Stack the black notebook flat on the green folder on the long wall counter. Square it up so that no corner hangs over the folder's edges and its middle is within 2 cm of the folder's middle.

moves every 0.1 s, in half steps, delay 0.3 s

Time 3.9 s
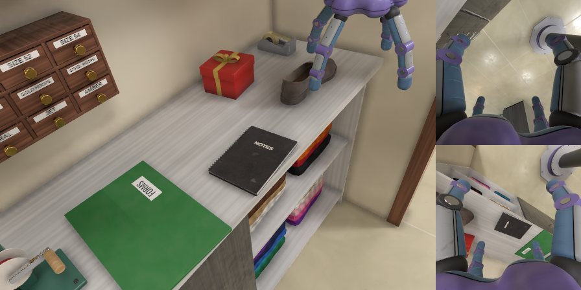C542 R558581397500600500417500444195t500390679i609500679m500609679r391500679 L433581192500600500556500583196t500610679i610500679m500390679r390500679

hold
Ri503500499r497500499
Ri513500494r487500494
Ri523500489r477500489
Ri526500486r474500486
Ri522500486r478500486
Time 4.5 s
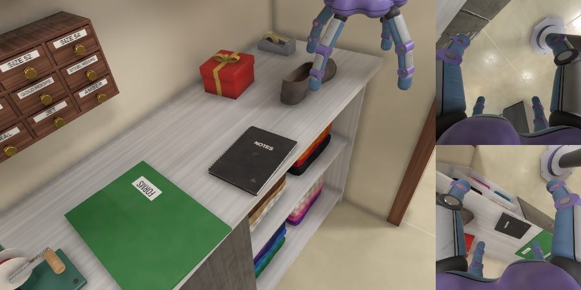C542 R558581397500600500417500444195t500390679i611500679m500609679r389500679 L433581192500600500556500583196t500610679i610500679m500390679r390500679

Ri515500488r485500488
Ri509500492r491500492
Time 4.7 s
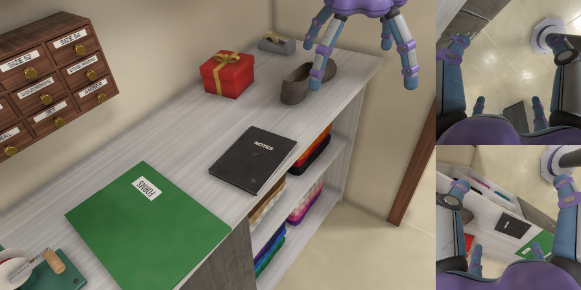C542 R558581397500600500417500444195t500390679i626500672m500609679r374500672 L433581192500600500556500583196t500610679i610500679m500390679r390500679

hold
Rt500501500m500499500
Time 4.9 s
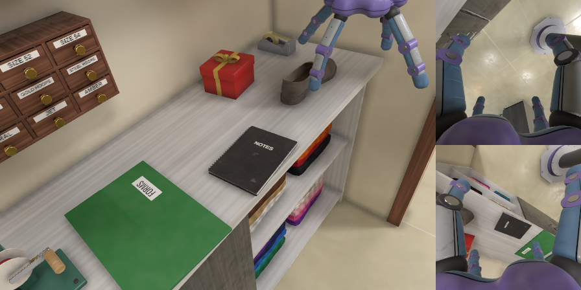C542 R558581397500600500417500444195t500390679i639500664m500609679r361500664 L433581192500600500556500583196t500610679i610500679m500390679r390500679

R495504503499500504500t500511500m500489500
R484510507494502511500t500508503i498500502m500488504r502500502
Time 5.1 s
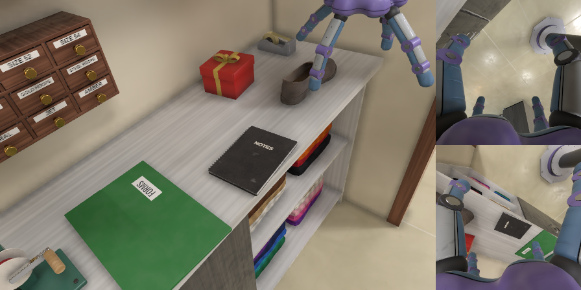C542 R558581397500600500417500444195t500390679i644500659m500609679r356500659 L433581192500600500556500583196t500610679i610500679m500390679r390500679

R466522516487504523500t500504500i501500500m500497500r499500500
R449532525482508535500t500500499m500498499
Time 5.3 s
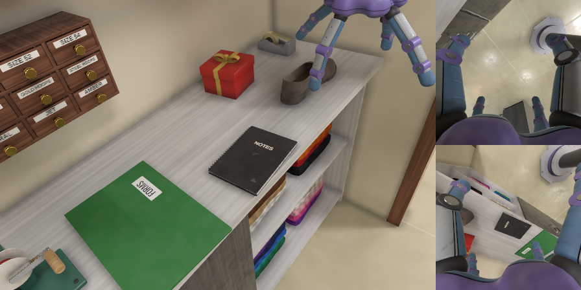C542 R558581397500600500417500443195t500391679i645500658m500609679r355500658 L433581192500600500556500583196t500610679i610500679m500390679r390500679

R438542532481512546500t500499498m500501498
R433544535480514550500t500502499m500499499
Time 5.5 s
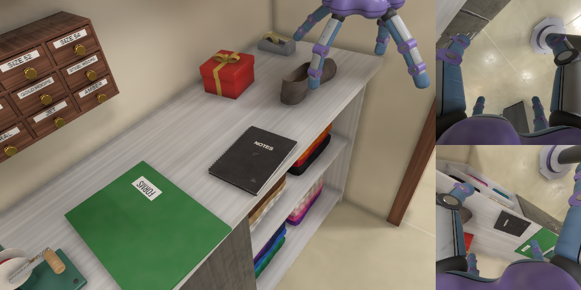C542 R555582398495600497417494444182t500398681i645500658m500600681r355500658 L433581192500600500556500583196t500610679i610500679m500390679r390500679

R435546532480516553500t500505501i499500501m500493501r501500501
R436546528482516555500t500517503i496500503m500476503r504500503
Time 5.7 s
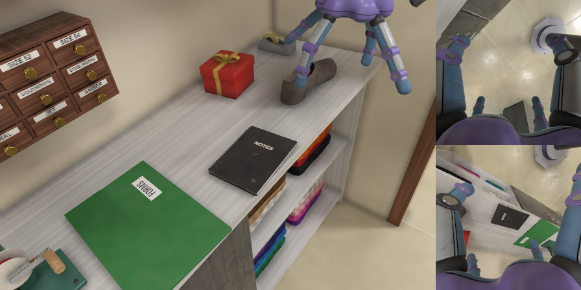C542 R549586401481598490417479448182t500398679i646500657m500600680r354500657 L433581192500600500556500583196t500610679i610500679m500390679r390500679

R442544520484518554500t500505501i499500501m500493501r501500501
R452540512487518554500t500511501i497500503m500485501r503500503
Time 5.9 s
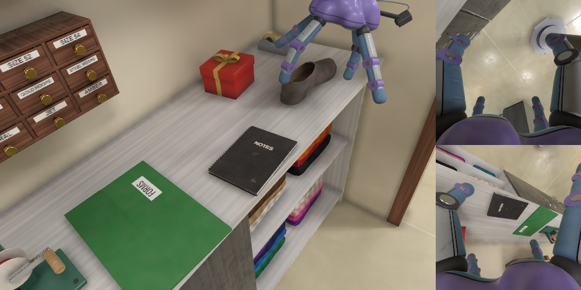C542 R541591404464592484420461454181t500399679i646500657m500600679r354500657 L433581192500600500556500583196t500610679i610500679m500390679r390500679

R458536504487518554500t500491498i503500498m500514497r498500498
R464532499488518550500
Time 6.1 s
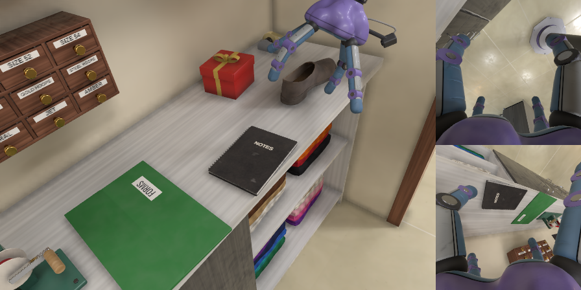C542 R534595406446582481427443462159t500408681i644500660m500587681r356500660 L433581192500600500556500583196t500610679i610500679m500390679r390500679

R467528496491518546500
R471524492492522542500t500497499r498500498
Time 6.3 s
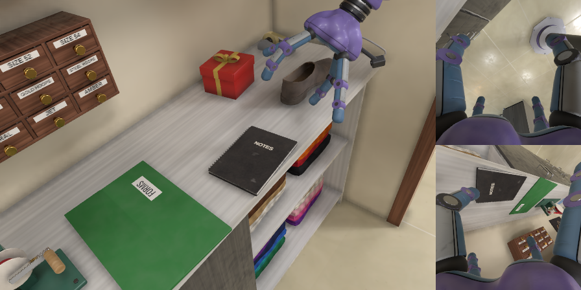C542 R529598407431570481436429469154t500411681i644500660m500584681r356500660 L433581192500600500556500583196t500610679i610500679m500390679r390500679

R472522490493524538500r499500499
R469518488494524536500
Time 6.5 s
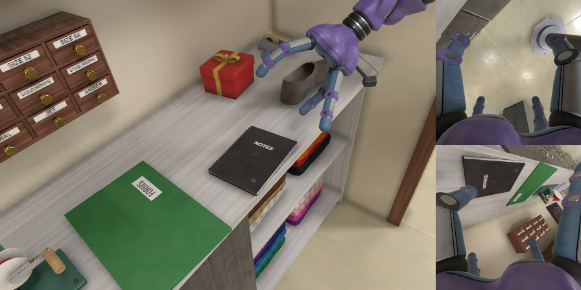C542 R525601407420557482447418476173t500403680i645500659m500595680r355500659 L433581192500600500556500583196t500610679i610500679m500390679r390500679

R470516486496524527500
R473516486495526519500
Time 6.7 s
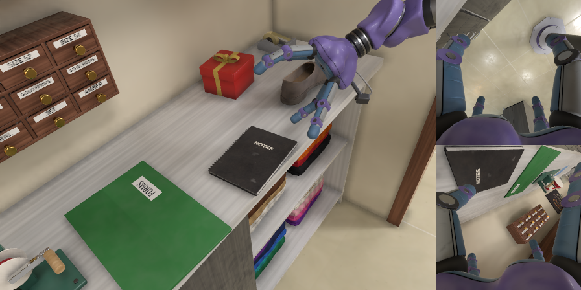C542 R522603406411544488458411483177t500401679i645500659m500598679r354500658 L433581192500600500556500583196t500610679i610500679m500390679r390500679

R477518484496526512500
R475516483496526512500
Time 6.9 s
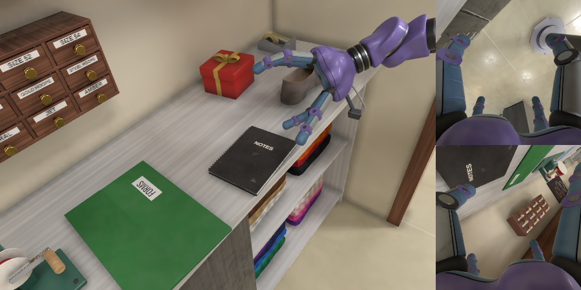C542 R519604405406533494468406487177t500401679i645500659m500598679r354500657 L433581192500600500556500583196t500610679i610500679m500390679r390500679

R474516479495528506500
R469516475492532501500
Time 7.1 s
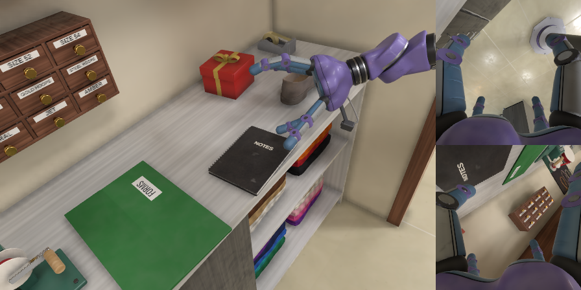C542 R516606404404528502472404492177t500401679i645500659m500598679r354500657 L433581192500600500556500583196t500610679i610500679m500390679r390500679

R472512475490530497500
R476508478491526495500
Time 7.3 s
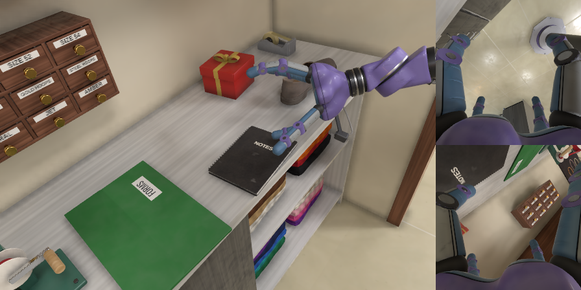C542 R514607403404525511475403496178t500401679i645500659m500598679r354500657 L433581192500600500556500583196t500610679i610500679m500390679r390500679

R484506482493524492500
R487504484492526488500
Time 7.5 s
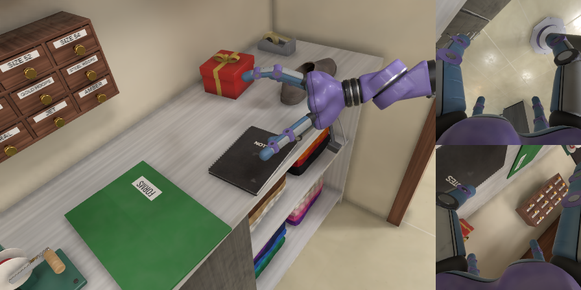C542 R511609401406526521474403502178t500401679i645500659m500598679r354500657 L433581192500600500556500583196t500610679i610500679m500390679r390500679

R490500487491526485500
R495500491490526484500
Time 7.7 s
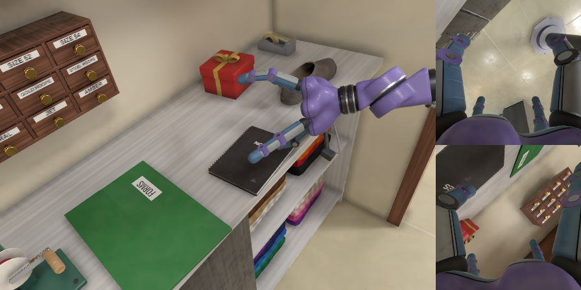C542 R509610399408528528473404507178t500401679i645500659m500598679r354500657 L433581192500600500556500583196t500610679i610500679m500390679r390500679

R499502494488526480500
R503502497486524476500
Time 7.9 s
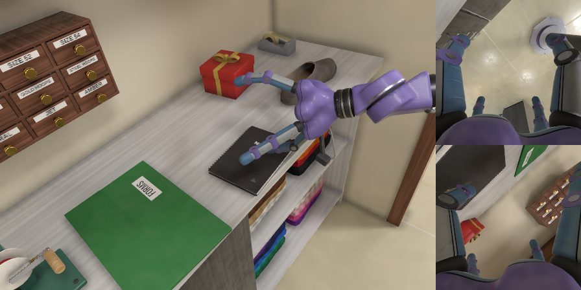C542 R508611398413533536469406513178t500401679i645500659m500598679r354500657 L433581192500600500556500583196t500610679i610500679m500390679r390500679

R504504498485520475500
R503508500483516473500
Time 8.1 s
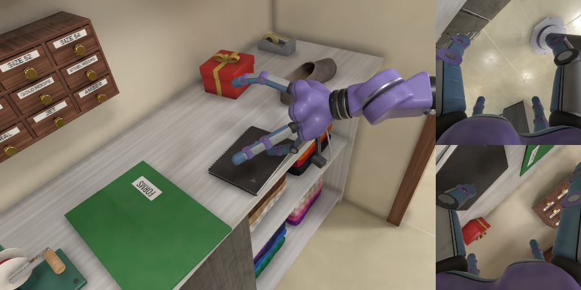C542 R507611397419540542465408520178t500401679i645500659m500598679r354500657 L433581192500600500556500583196t500610679i610500679m500390679r390500679

R500512503481512472500
R497514503480508471500
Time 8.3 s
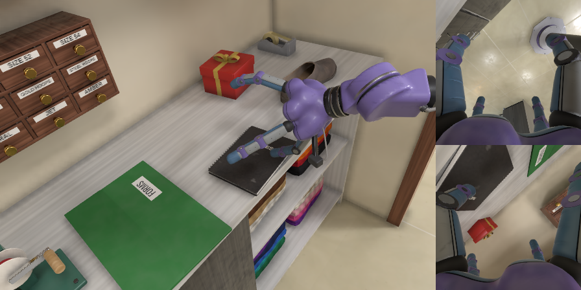C542 R508611397426549546459413527178t500401679i645500659m500598679r354500657 L433581192500600500556500583196t500610679i610500679m500390679r390500679

R495516503478504470500
R492520507477500468500
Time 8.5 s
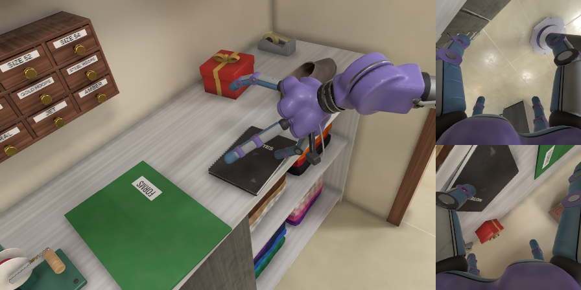C542 R509613397434559546453419535178t500401679i645500659m500598679r354500657 L433581192500600500556500583196t500610679i610500679m500390679r390500679

R490524512472500467500
R489530517472502465500
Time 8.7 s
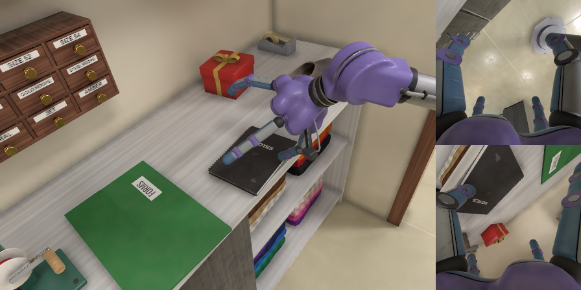C542 R509615397441568543446427541178t500401679i645500659m500598679r354500657 L433581192500600500556500583196t500610679i610500679m500390679r390500679

R485538519472502462500
R482544519473502460500
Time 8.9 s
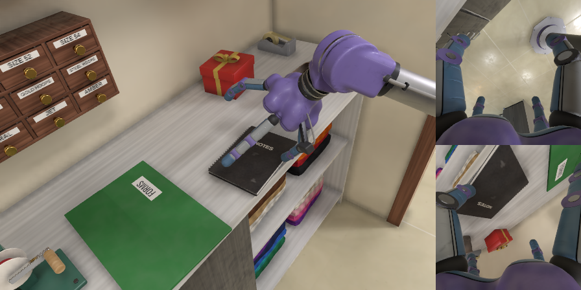C542 R508617397449578536438437547178t500401679i645500659m500598679r354500657 L433581192500600500556500583196t500610679i610500679m500390679r390500679

R479550519473502457500
R477554515473504457500
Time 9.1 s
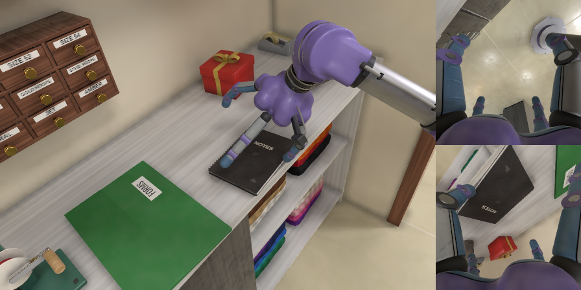C542 R507620398459587528431451553178t500401679i645500659m500598679r354500657 L433581192500600500556500583196t500610679i610500679m500390679r390500679

R478550508475504461500
R483542505480502468500
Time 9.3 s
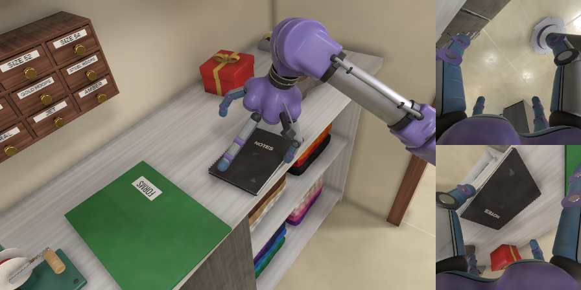C542 R506625400471594518425466557178t500401679i645500659m500598679r354500657 L433581192500600500556500583196t500610679i610500679m500390679r390500679

R490530502488502477500
R494520501494502488500
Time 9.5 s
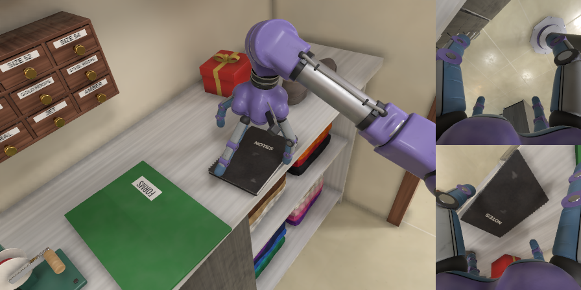C542 R504631401486599508422483560178t500401679i645500659m500598679r354500657 L433581192500600500556500583196t500610679i610500679m500390679r390500679

R500510500499502494500
hold
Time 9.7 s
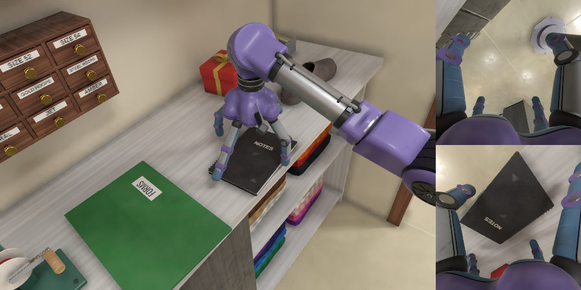C542 R502635401496600501420496560178t500401679i645500659m500598679r354500657 L433581192500600500556500583196t500610679i610500679m500390679r390500679

hold
hold
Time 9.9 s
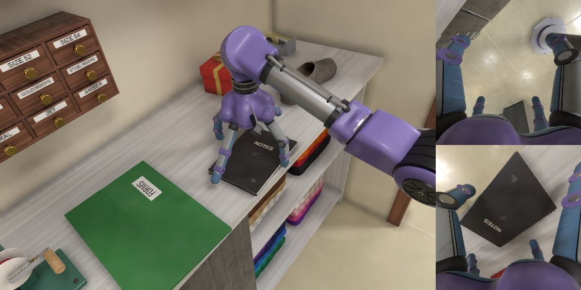C542 R502636401499600500421499561178t500401679i645500659m500598679r354500657 L433581192500600500556500583196t500610679i610500679m500390679r390500679

R501504498
R503506497
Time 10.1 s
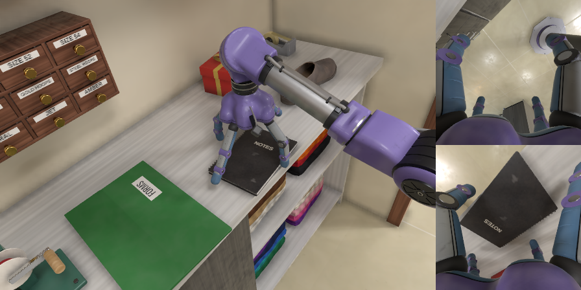C542 R502637401500600500421500561178t500401679i645500659m500598679r354500657 L433581192500600500556500583196t500610679i610500679m500390679r390500679

R504508495
R504510495
R504510495
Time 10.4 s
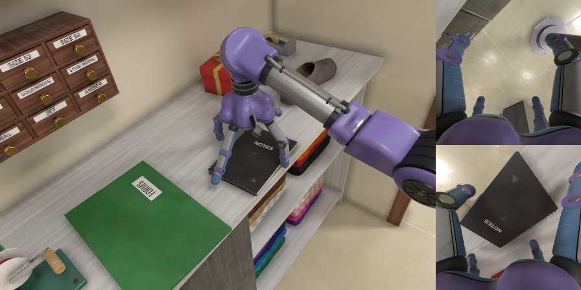C542 R502637401500600500421500561178t500401679i645500659m500598679r354500657 L433581192500600500556500583196t500610679i610500679m500390679r390500679

R503510497
R503510500
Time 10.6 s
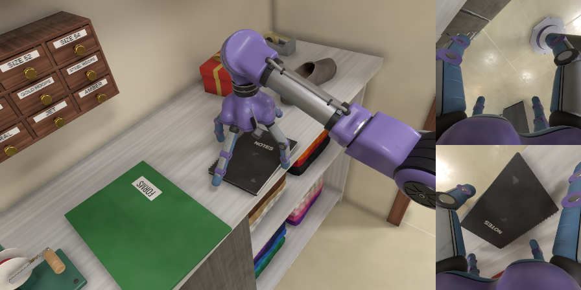C542 R503638400500600500421500561178t500401679i645500659m500598679r354500657 L433581192500600500556500583196t500610679i610500679m500390679r390500679

R503512500
R500514500
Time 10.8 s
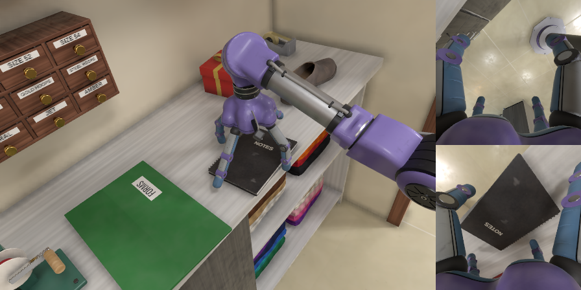C542 R503639400500600500421500561178t500401679i645500659m500598679r354500657 L433581192500600500556500583196t500610679i610500679m500390679r390500679

R500514500
R498512499
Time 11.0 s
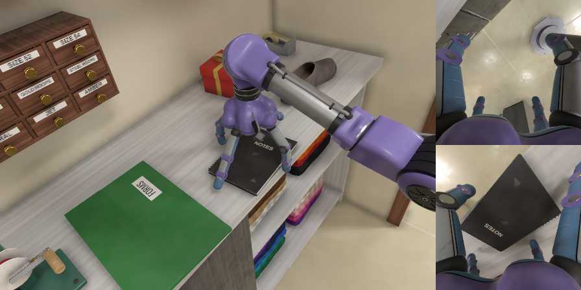C542 R503640400500600500421499561178t500401679i645500659m500598679r354500657 L433581192500600500556500583196t500610679i610500679m500390679r390500679

R500510500
R500510500
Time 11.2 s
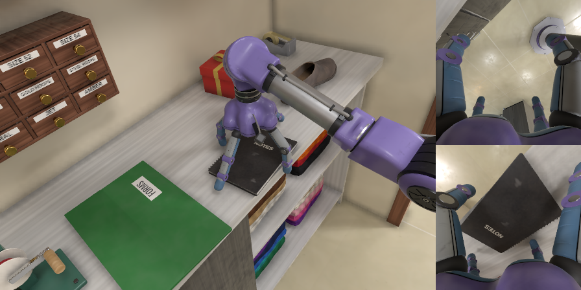C542 R503641400500600500421500561178t500401679i645500659m500598679r354500657 L433581192500600500556500583196t500610679i610500679m500390679r390500679

R500500500
hold
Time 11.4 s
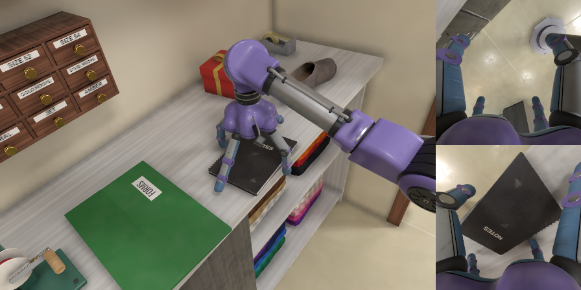C542 R503643400500600500421500561178t500401679i645500659m500599679r354500657 L433581192500600500556500583196t500610679i610500679m500390679r390500679

R500498500
hold
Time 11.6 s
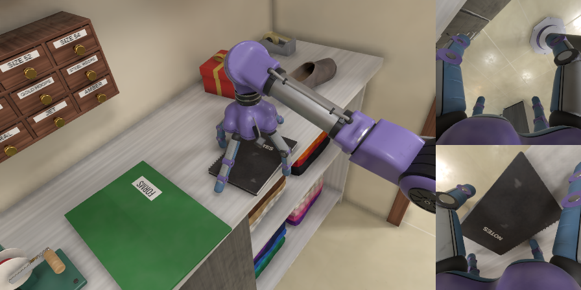C542 R503643400499600501421499561177t500401679i645500659m500598679r354500657 L433581192500600500556500583196t500610679i610500679m500390679r390500679

hold
hold
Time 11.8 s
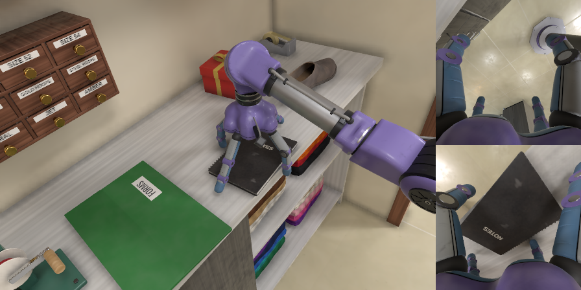C542 R503643400499600501421499561178t500401679i645500659m500599679r354500657 L433581192500600500556500583196t500610679i610500679m500390679r390500679

Rt500513500m500487500
hold
Rm500487500
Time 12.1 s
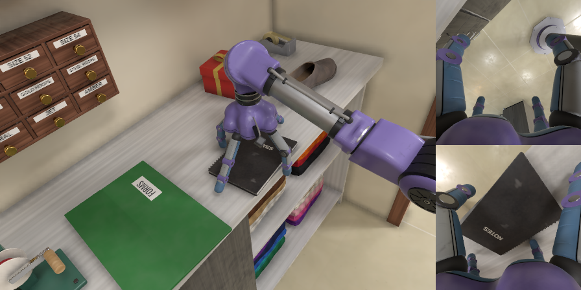C542 R503643400500600500421499561178t500401679i645500659m500599679r354500657 L433581192500600500556500583196t500610679i610500679m500390679r390500679

Rt500504500m500487501
Rt500503500m500499501
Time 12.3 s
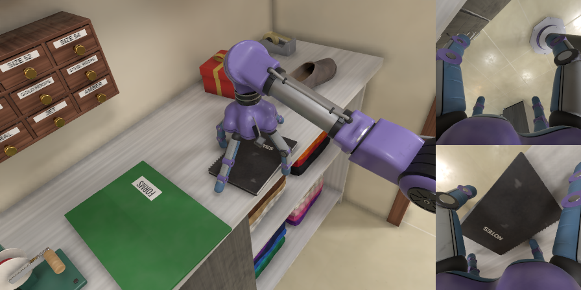C542 R503643400500600500421499561166t500408679i645500659m500594678r354500657 L433581192500600500556500583196t500610679i610500679m500390679r390500679

Rt500504500
Rt500499501i501500499m500491501r501500501
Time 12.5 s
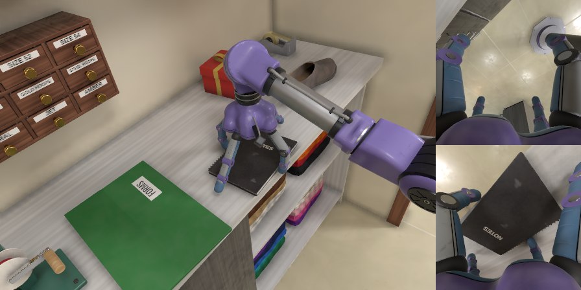C542 R503643400499600500421499561155t500414679i645500659m500588678r354500657 L433581192500600500556500583196t500610679i610500679m500390679r390500679

Rt500510501i498500502m500472499r506500505
Rt500522500i494500505m500455495r508500506
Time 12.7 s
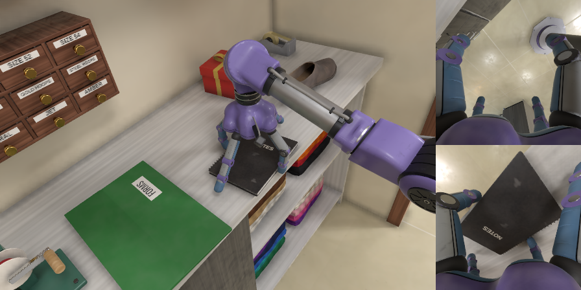C542 R503642400499600501421499561153t500414679i645500659m500586679r354500657 L433581192500600500556500583196t500610679i610500679m500390679r390500679

Rt500528499i491500507m500454494r508500506
Rt500533497i491500507m500453493r508500506
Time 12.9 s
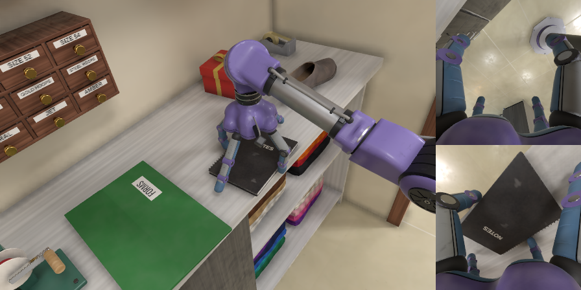C542 R503642400499600501421499561153t500415679i644500659m500587679r354500657 L433581192500600500556500583196t500610679i610500679m500390679r390500679

Ri493500505m500453492r508500506
Ri497500502r508500505
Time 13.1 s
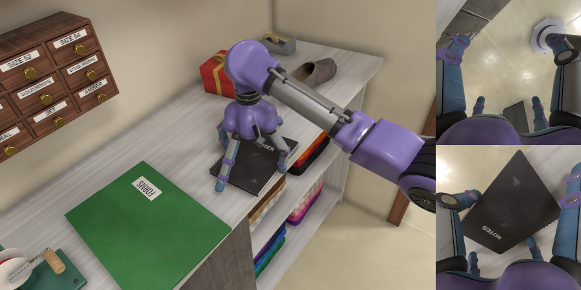C542 R503642400499600501421499561149t500414680i640500663m500582679r360500662 L433581192500600500556500583196t500610679i610500679m500390679r390500679

Rr508500505
Ri501500499r508500505
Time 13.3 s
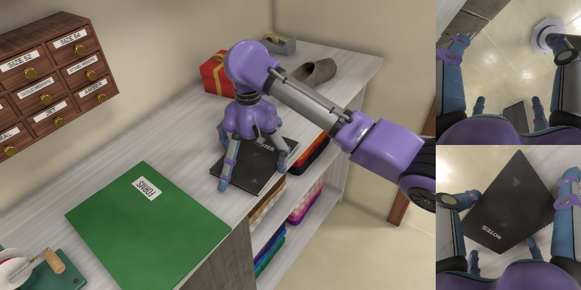C542 R503642400499600501421499561148t500415680i632500669m500582679r364500665 L433581192500600500556500583196t500610679i610500679m500390679r390500679

R500500500r508500504
R500492500r508500504
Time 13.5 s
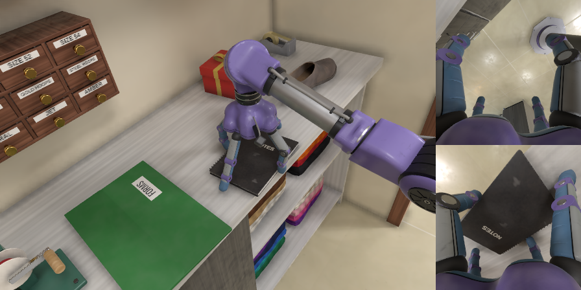C542 R503642400499600501421499561148t500415679i628500672m500582679r369500669 L433581192500600500556500583196t500610679i610500679m500390679r390500679

R498480499r508500504
R488460493498496499500
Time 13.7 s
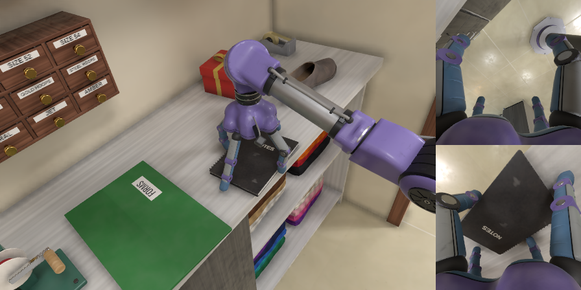C542 R503642400499600501421499561148t500415679i626500673m500582679r374500671 L433581192500600500556500583196t500610679i610500679m500390679r390500679

R473450483498490499500t500531497r504500503
R448460466500476500500
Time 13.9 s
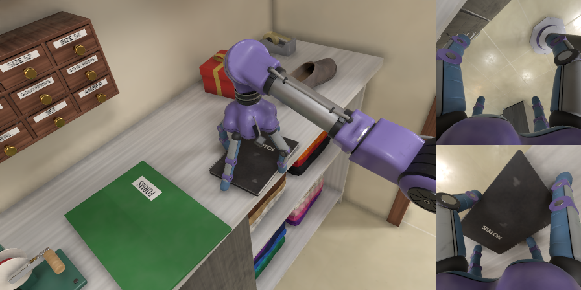C542 R503642399500600500421499561148t500415679i625500674m500582679r379500674 L433581192500600500556500583196t500610679i610500679m500390679r390500679

R427476451501462498500
R417490443501452498500
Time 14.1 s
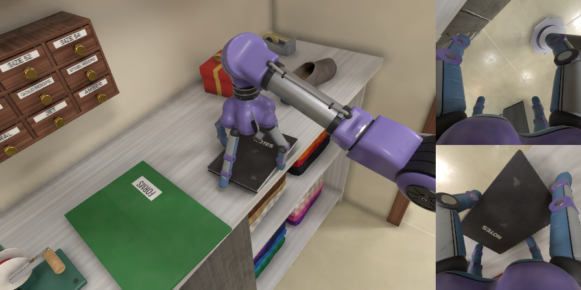C542 R503639399500600500420500561148t500415679i624500674m500582679r382500675 L433581192500600500556500583196t500610679i610500679m500390679r390500679

R419492447501450498500
R427494451500450500500
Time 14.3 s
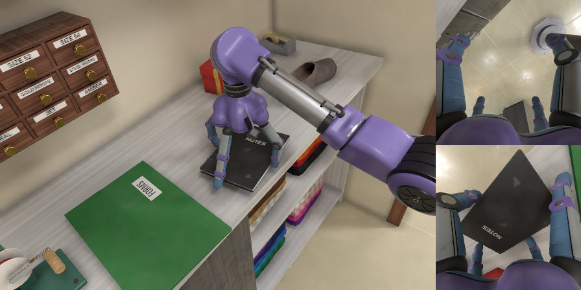C542 R496634394499600500414499551148t500415679i624500674m500582679r382500676 L433581192500600500556500583196t500610679i610500679m500390679r390500679

R428494452502450501500
R430496453502450501500
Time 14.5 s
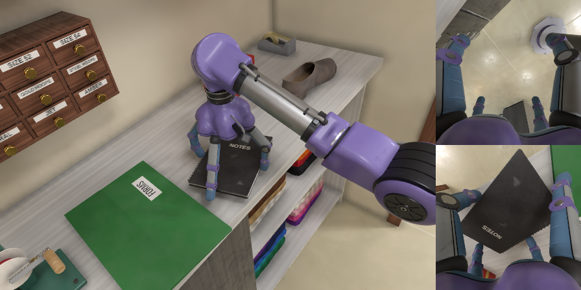C542 R489633390500600500408500539148t500415679i624500674m500582679r383500677 L433581192500600500556500583196t500610679i610500679m500390679r390500679

R431498455502452501500
R431498455502452501500
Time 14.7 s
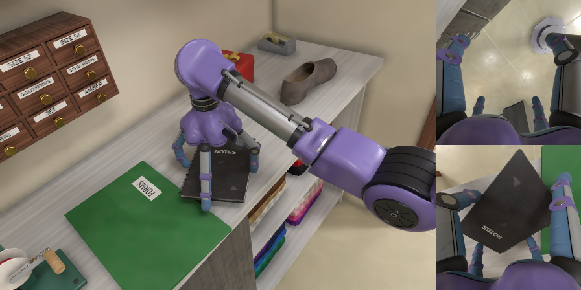C542 R480633383500600500401500517148t500415679i624500674m500582679r383500677 L433581192500600500556500583196t500610679i610500679m500390679r390500679

R433502453502450501500
R431502452502450501500
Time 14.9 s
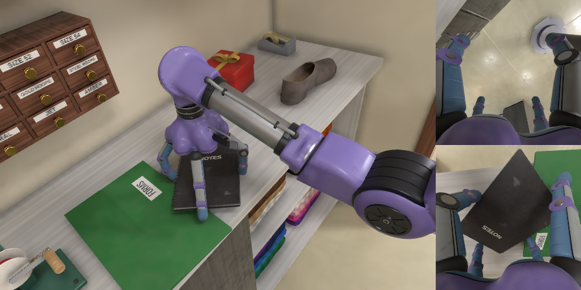C542 R472633379500600501400500499148t500415679i624500674m500582679r383500677 L433581192500600500556500583196t500610679i610500679m500390679r390500679

R430504453502452501500
R425506450503452503500
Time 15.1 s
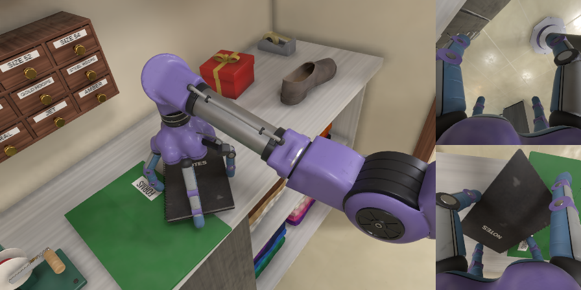C542 R465633374500600501402500481148t500415679i624500674m500582679r383500677 L433581192500600500556500583196t500610679i610500679m500390679r390500679

R422508447503452503500
R424510448503458503500
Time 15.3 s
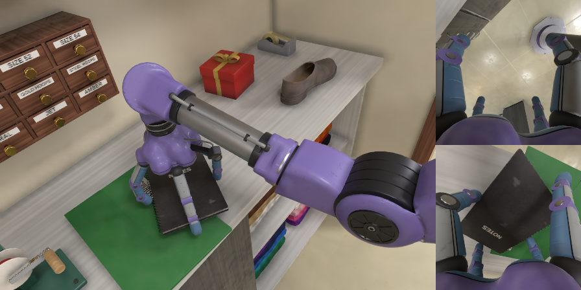C542 R458634369500600501407500463148t500415679i624500674m500582679r383500677 L433581192500600500556500583196t500610679i610500679m500390679r390500679

R433508456502466504500
R451506468500478503500
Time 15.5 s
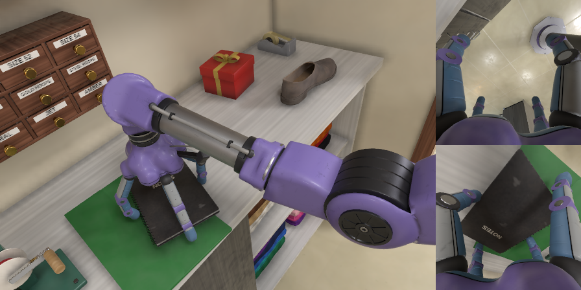C542 R450635363499600502415500447148t500415679i624500674m500582679r383500677 L433581192500600500556500583196t500610679i610500679m500390679r390500679

R468502482500488503500
R483500492
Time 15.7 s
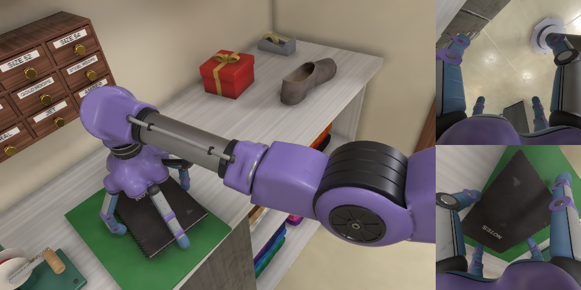C542 R443636358499600502424501435148t500415679i624500674m500582679r383500677 L433581192500600500556500583196t500610679i610500679m500390679r390500679

hold
hold
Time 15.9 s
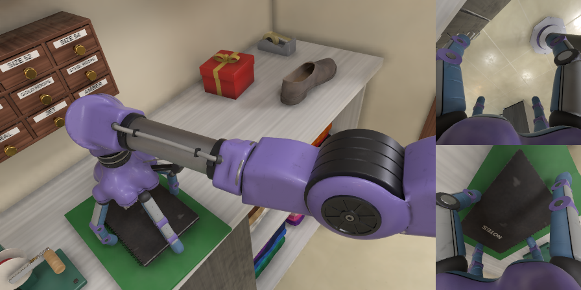C542 R438637355498600502429500430148t500415679i624500674m500582679r383500677 L433581192500600500556500583196t500610679i610500679m500390679r390500679

hold
R502500501
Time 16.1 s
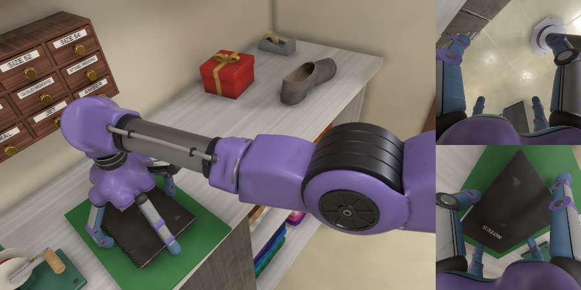C542 R437637354498600502430500429148t500415679i624500674m500582679r383500677 L433581192500600500556500583196t500610679i610500679m500390679r390500679

R500506500
R500510500t500532497m498453492
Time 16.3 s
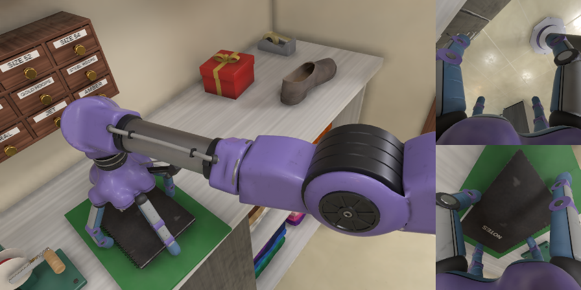C542 R437637354497600502429500429148t500415679i624500674m500582679r383500677 L433581192500600500556500583196t500610679i610500679m500390679r390500679

R500510500
R500508500
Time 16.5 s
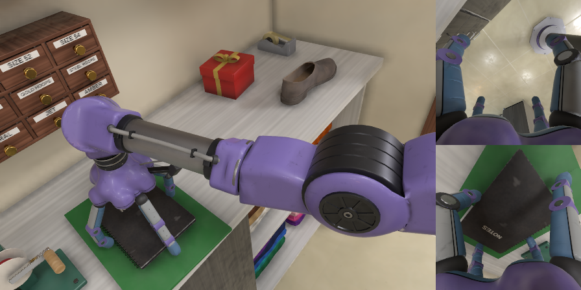C542 R437637355497600502429500429148t500415679i624500674m500582679r383500677 L433581192500600500556500583196t500610679i610500679m500390679r390500679

R500510500
R500510500
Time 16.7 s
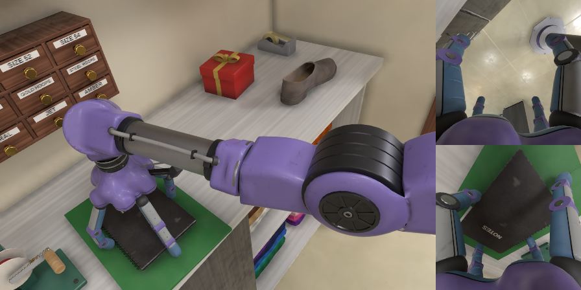C542 R437638354497600502429500429148t500415679i624500674m500582679r383500677 L433581192500600500556500583196t500610679i610500679m500390679r390500679

R500510500
R500498500
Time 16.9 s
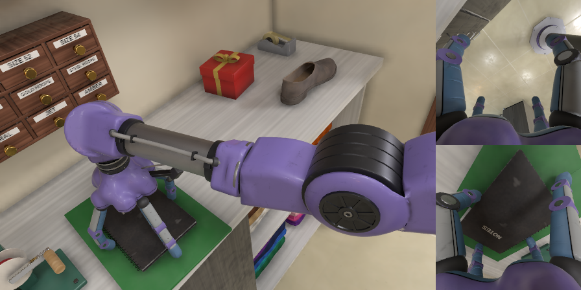C542 R437640354497600502429500429148t500415679i624500674m499582679r383500677 L433581192500600500556500583196t500610679i610500679m500390679r390500679

hold
hold
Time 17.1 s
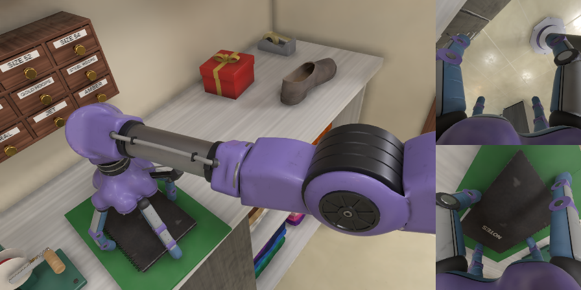C542 R437640354497600503429500429148t500415679i624500674m499582679r382500677 L433581192500600500556500583196t500610679i610500679m500390679r390500679

hold
hold
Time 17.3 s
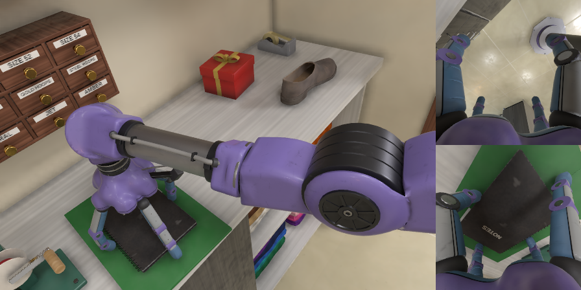C542 R437640354497600502429500429148t500415679i624500674m499582679r382500677 L433581192500600500556500583196t500610679i610500679m500390679r390500679

hold
R500498500500498500500t500525499i504500497m500462496r501500500
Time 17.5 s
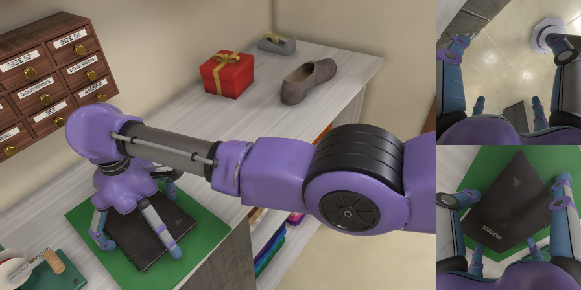C542 R437640355497600502429500429148t500415679i624500674m499582679r382500677 L433581192500600500556500583196t500610679i610500679m500390679r390500679

R500500500t500510500i502500499m500485500
Rt500499500i501500500m500501500r500500501
Rt500497500m500503500r500500501
Rt500496500m500505500
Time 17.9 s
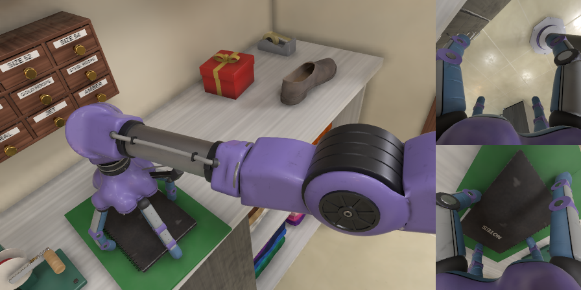C542 R437640354497600502430500429148t500415679i624500674m499582679r382500677 L433581192500600500556500583196t500610679i610500679m500390679r390500679

Rt500488500i510500493m500514500r489500493
Ri513500491r487500492
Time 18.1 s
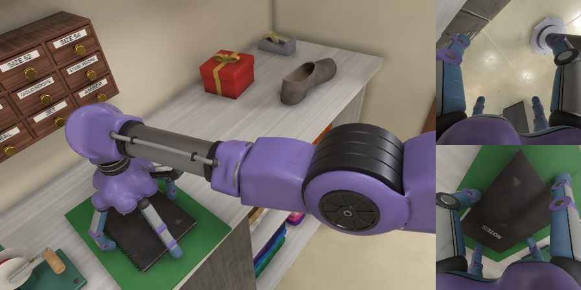C542 R437640354497600502430500429150t500413679i624500674m500583679r382500676 L433581192500600500556500583196t500610679i610500679m500390679r390500679

R500498500t500495500i512500491m500508500r479500486
R500492500t500501500i512500490r484500489
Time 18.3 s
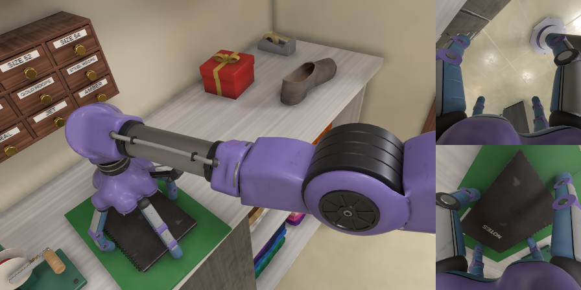C542 R437640355497600502430500429155t500411679i624500674m500586679r382500677 L433581192500600500556500583196t500610679i610500679m500390679r390500679

R500480500i510500492r486500489
R501464498i508500493r492500493
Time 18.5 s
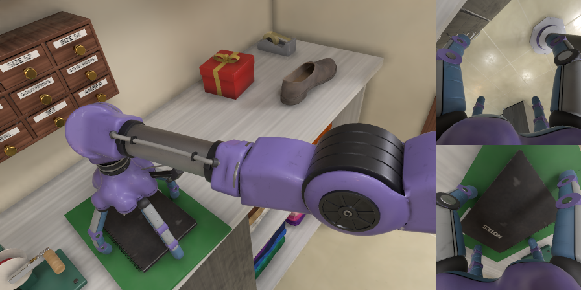C542 R437640355497600502430500429173t500403679i631500669m500595679r375500673 L433581192500600500556500583196t500610679i610500679m500390679r390500679

R505446497
R512432494r497500498
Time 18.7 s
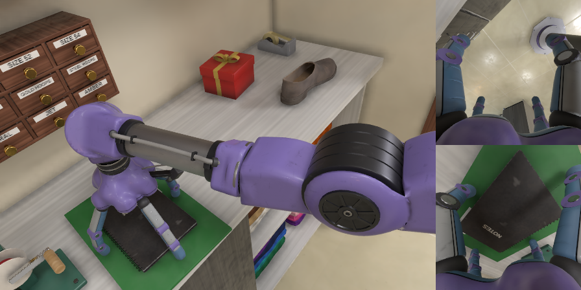C542 R437639355497600502430500429175t500403679i637500665m500597679r363500665 L433581192500600500556500583196t500610679i610500679m500390679r390500679

R522426489
R538430482i501500499
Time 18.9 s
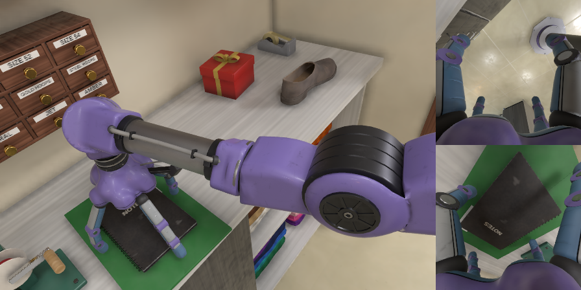C542 R437637355497600502430500429174t500404679i643500660m500597679r358500661 L433581192500600500556500583196t500610679i610500679m500390679r390500679

R551442475
R562460471
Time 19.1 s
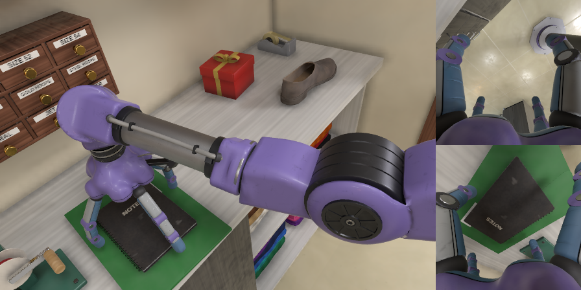C542 R438631354497600503430500429174t500404679i645500658m500597679r356500658 L433581192500600500556500583196t500610679i610500679m500390679r390500679

R561476472
R548490479
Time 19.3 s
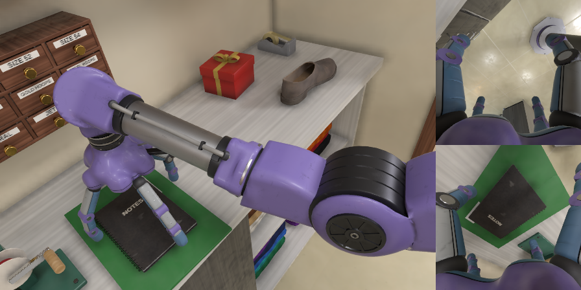C542 R442621352496600503430499429174t500404679i645500658m499597679r354500658 L433581192500600500556500583196t500610679i610500679m500390679r390500679

R529498487
R512502494
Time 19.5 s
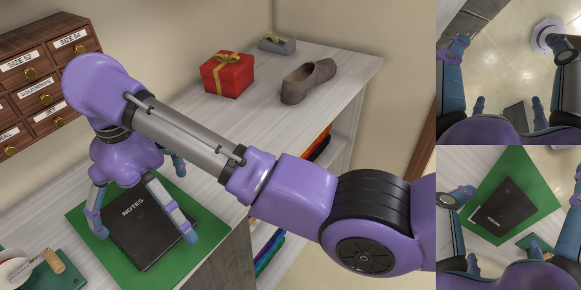C542 R448616349496600503430499429174t500404679i646500657m500597679r354500658 L433581192500600500556500583196t500610679i610500679m500390679r390500679

R504502498
hold
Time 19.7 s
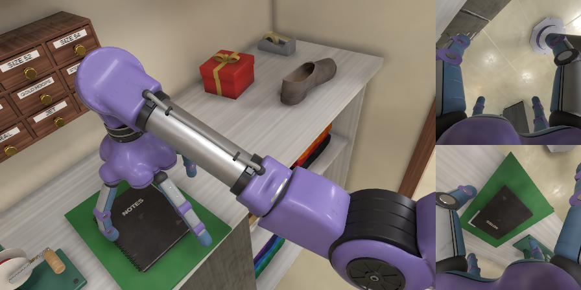C542 R453615347496600503430499429174t500404679i646500657m500597679r354500658 L433581192500600500556500583196t500610679i610500679m500390679r390500679

hold
hold
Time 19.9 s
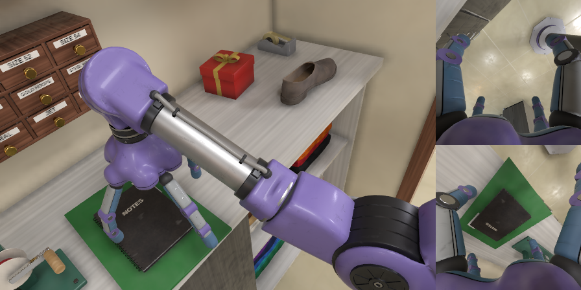C542 R455615346496600503430499429174t500404679i646500657m500597679r354500658 L433581192500600500556500583196t500610679i610500679m500390679r390500679

hold
hold
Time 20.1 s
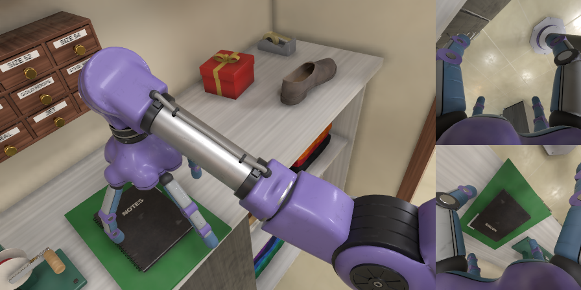C542 R455615346497600503430500429174t500404679i646500657m500597679r354500658 L433581192500600500556500583196t500610679i610500679m500390679r390500679

hold
hold
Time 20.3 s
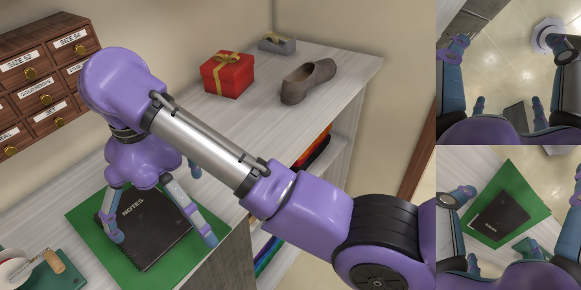C542 R455615346497600502430500429174t500404679i646500657m500597679r354500658 L433581192500600500556500583196t500610679i610500679m500390679r390500679

hold
hold
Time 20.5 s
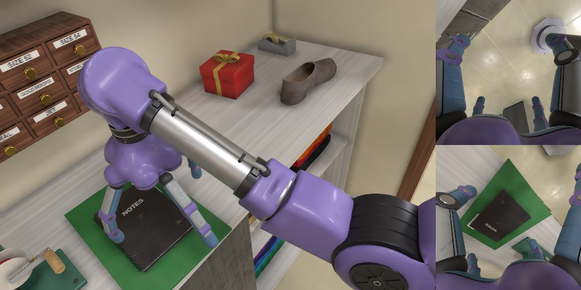C542 R455615346497600502430500429174t500404679i646500657m500597679r354500658 L433581192500600500556500583196t500610679i610500679m500390679r390500679

hold
hold
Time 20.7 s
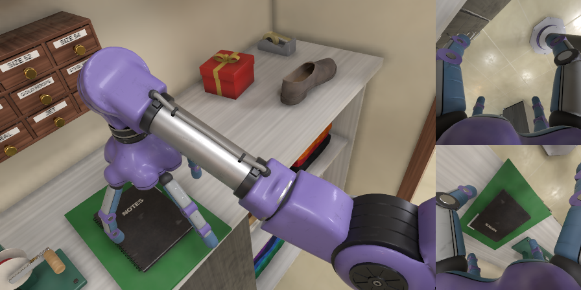C542 R455615346497600502430500429174t500404679i646500657m500597679r354500658 L433581192500600500556500583196t500610679i610500679m500390679r390500679

hold
hold
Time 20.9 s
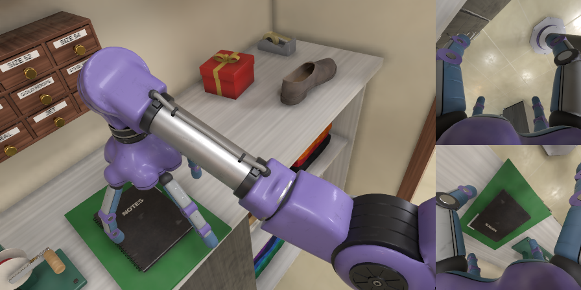C542 R455615346497600502430500429174t500404679i646500657m500597679r354500658 L433581192500600500556500583196t500610679i610500679m500390679r390500679

done
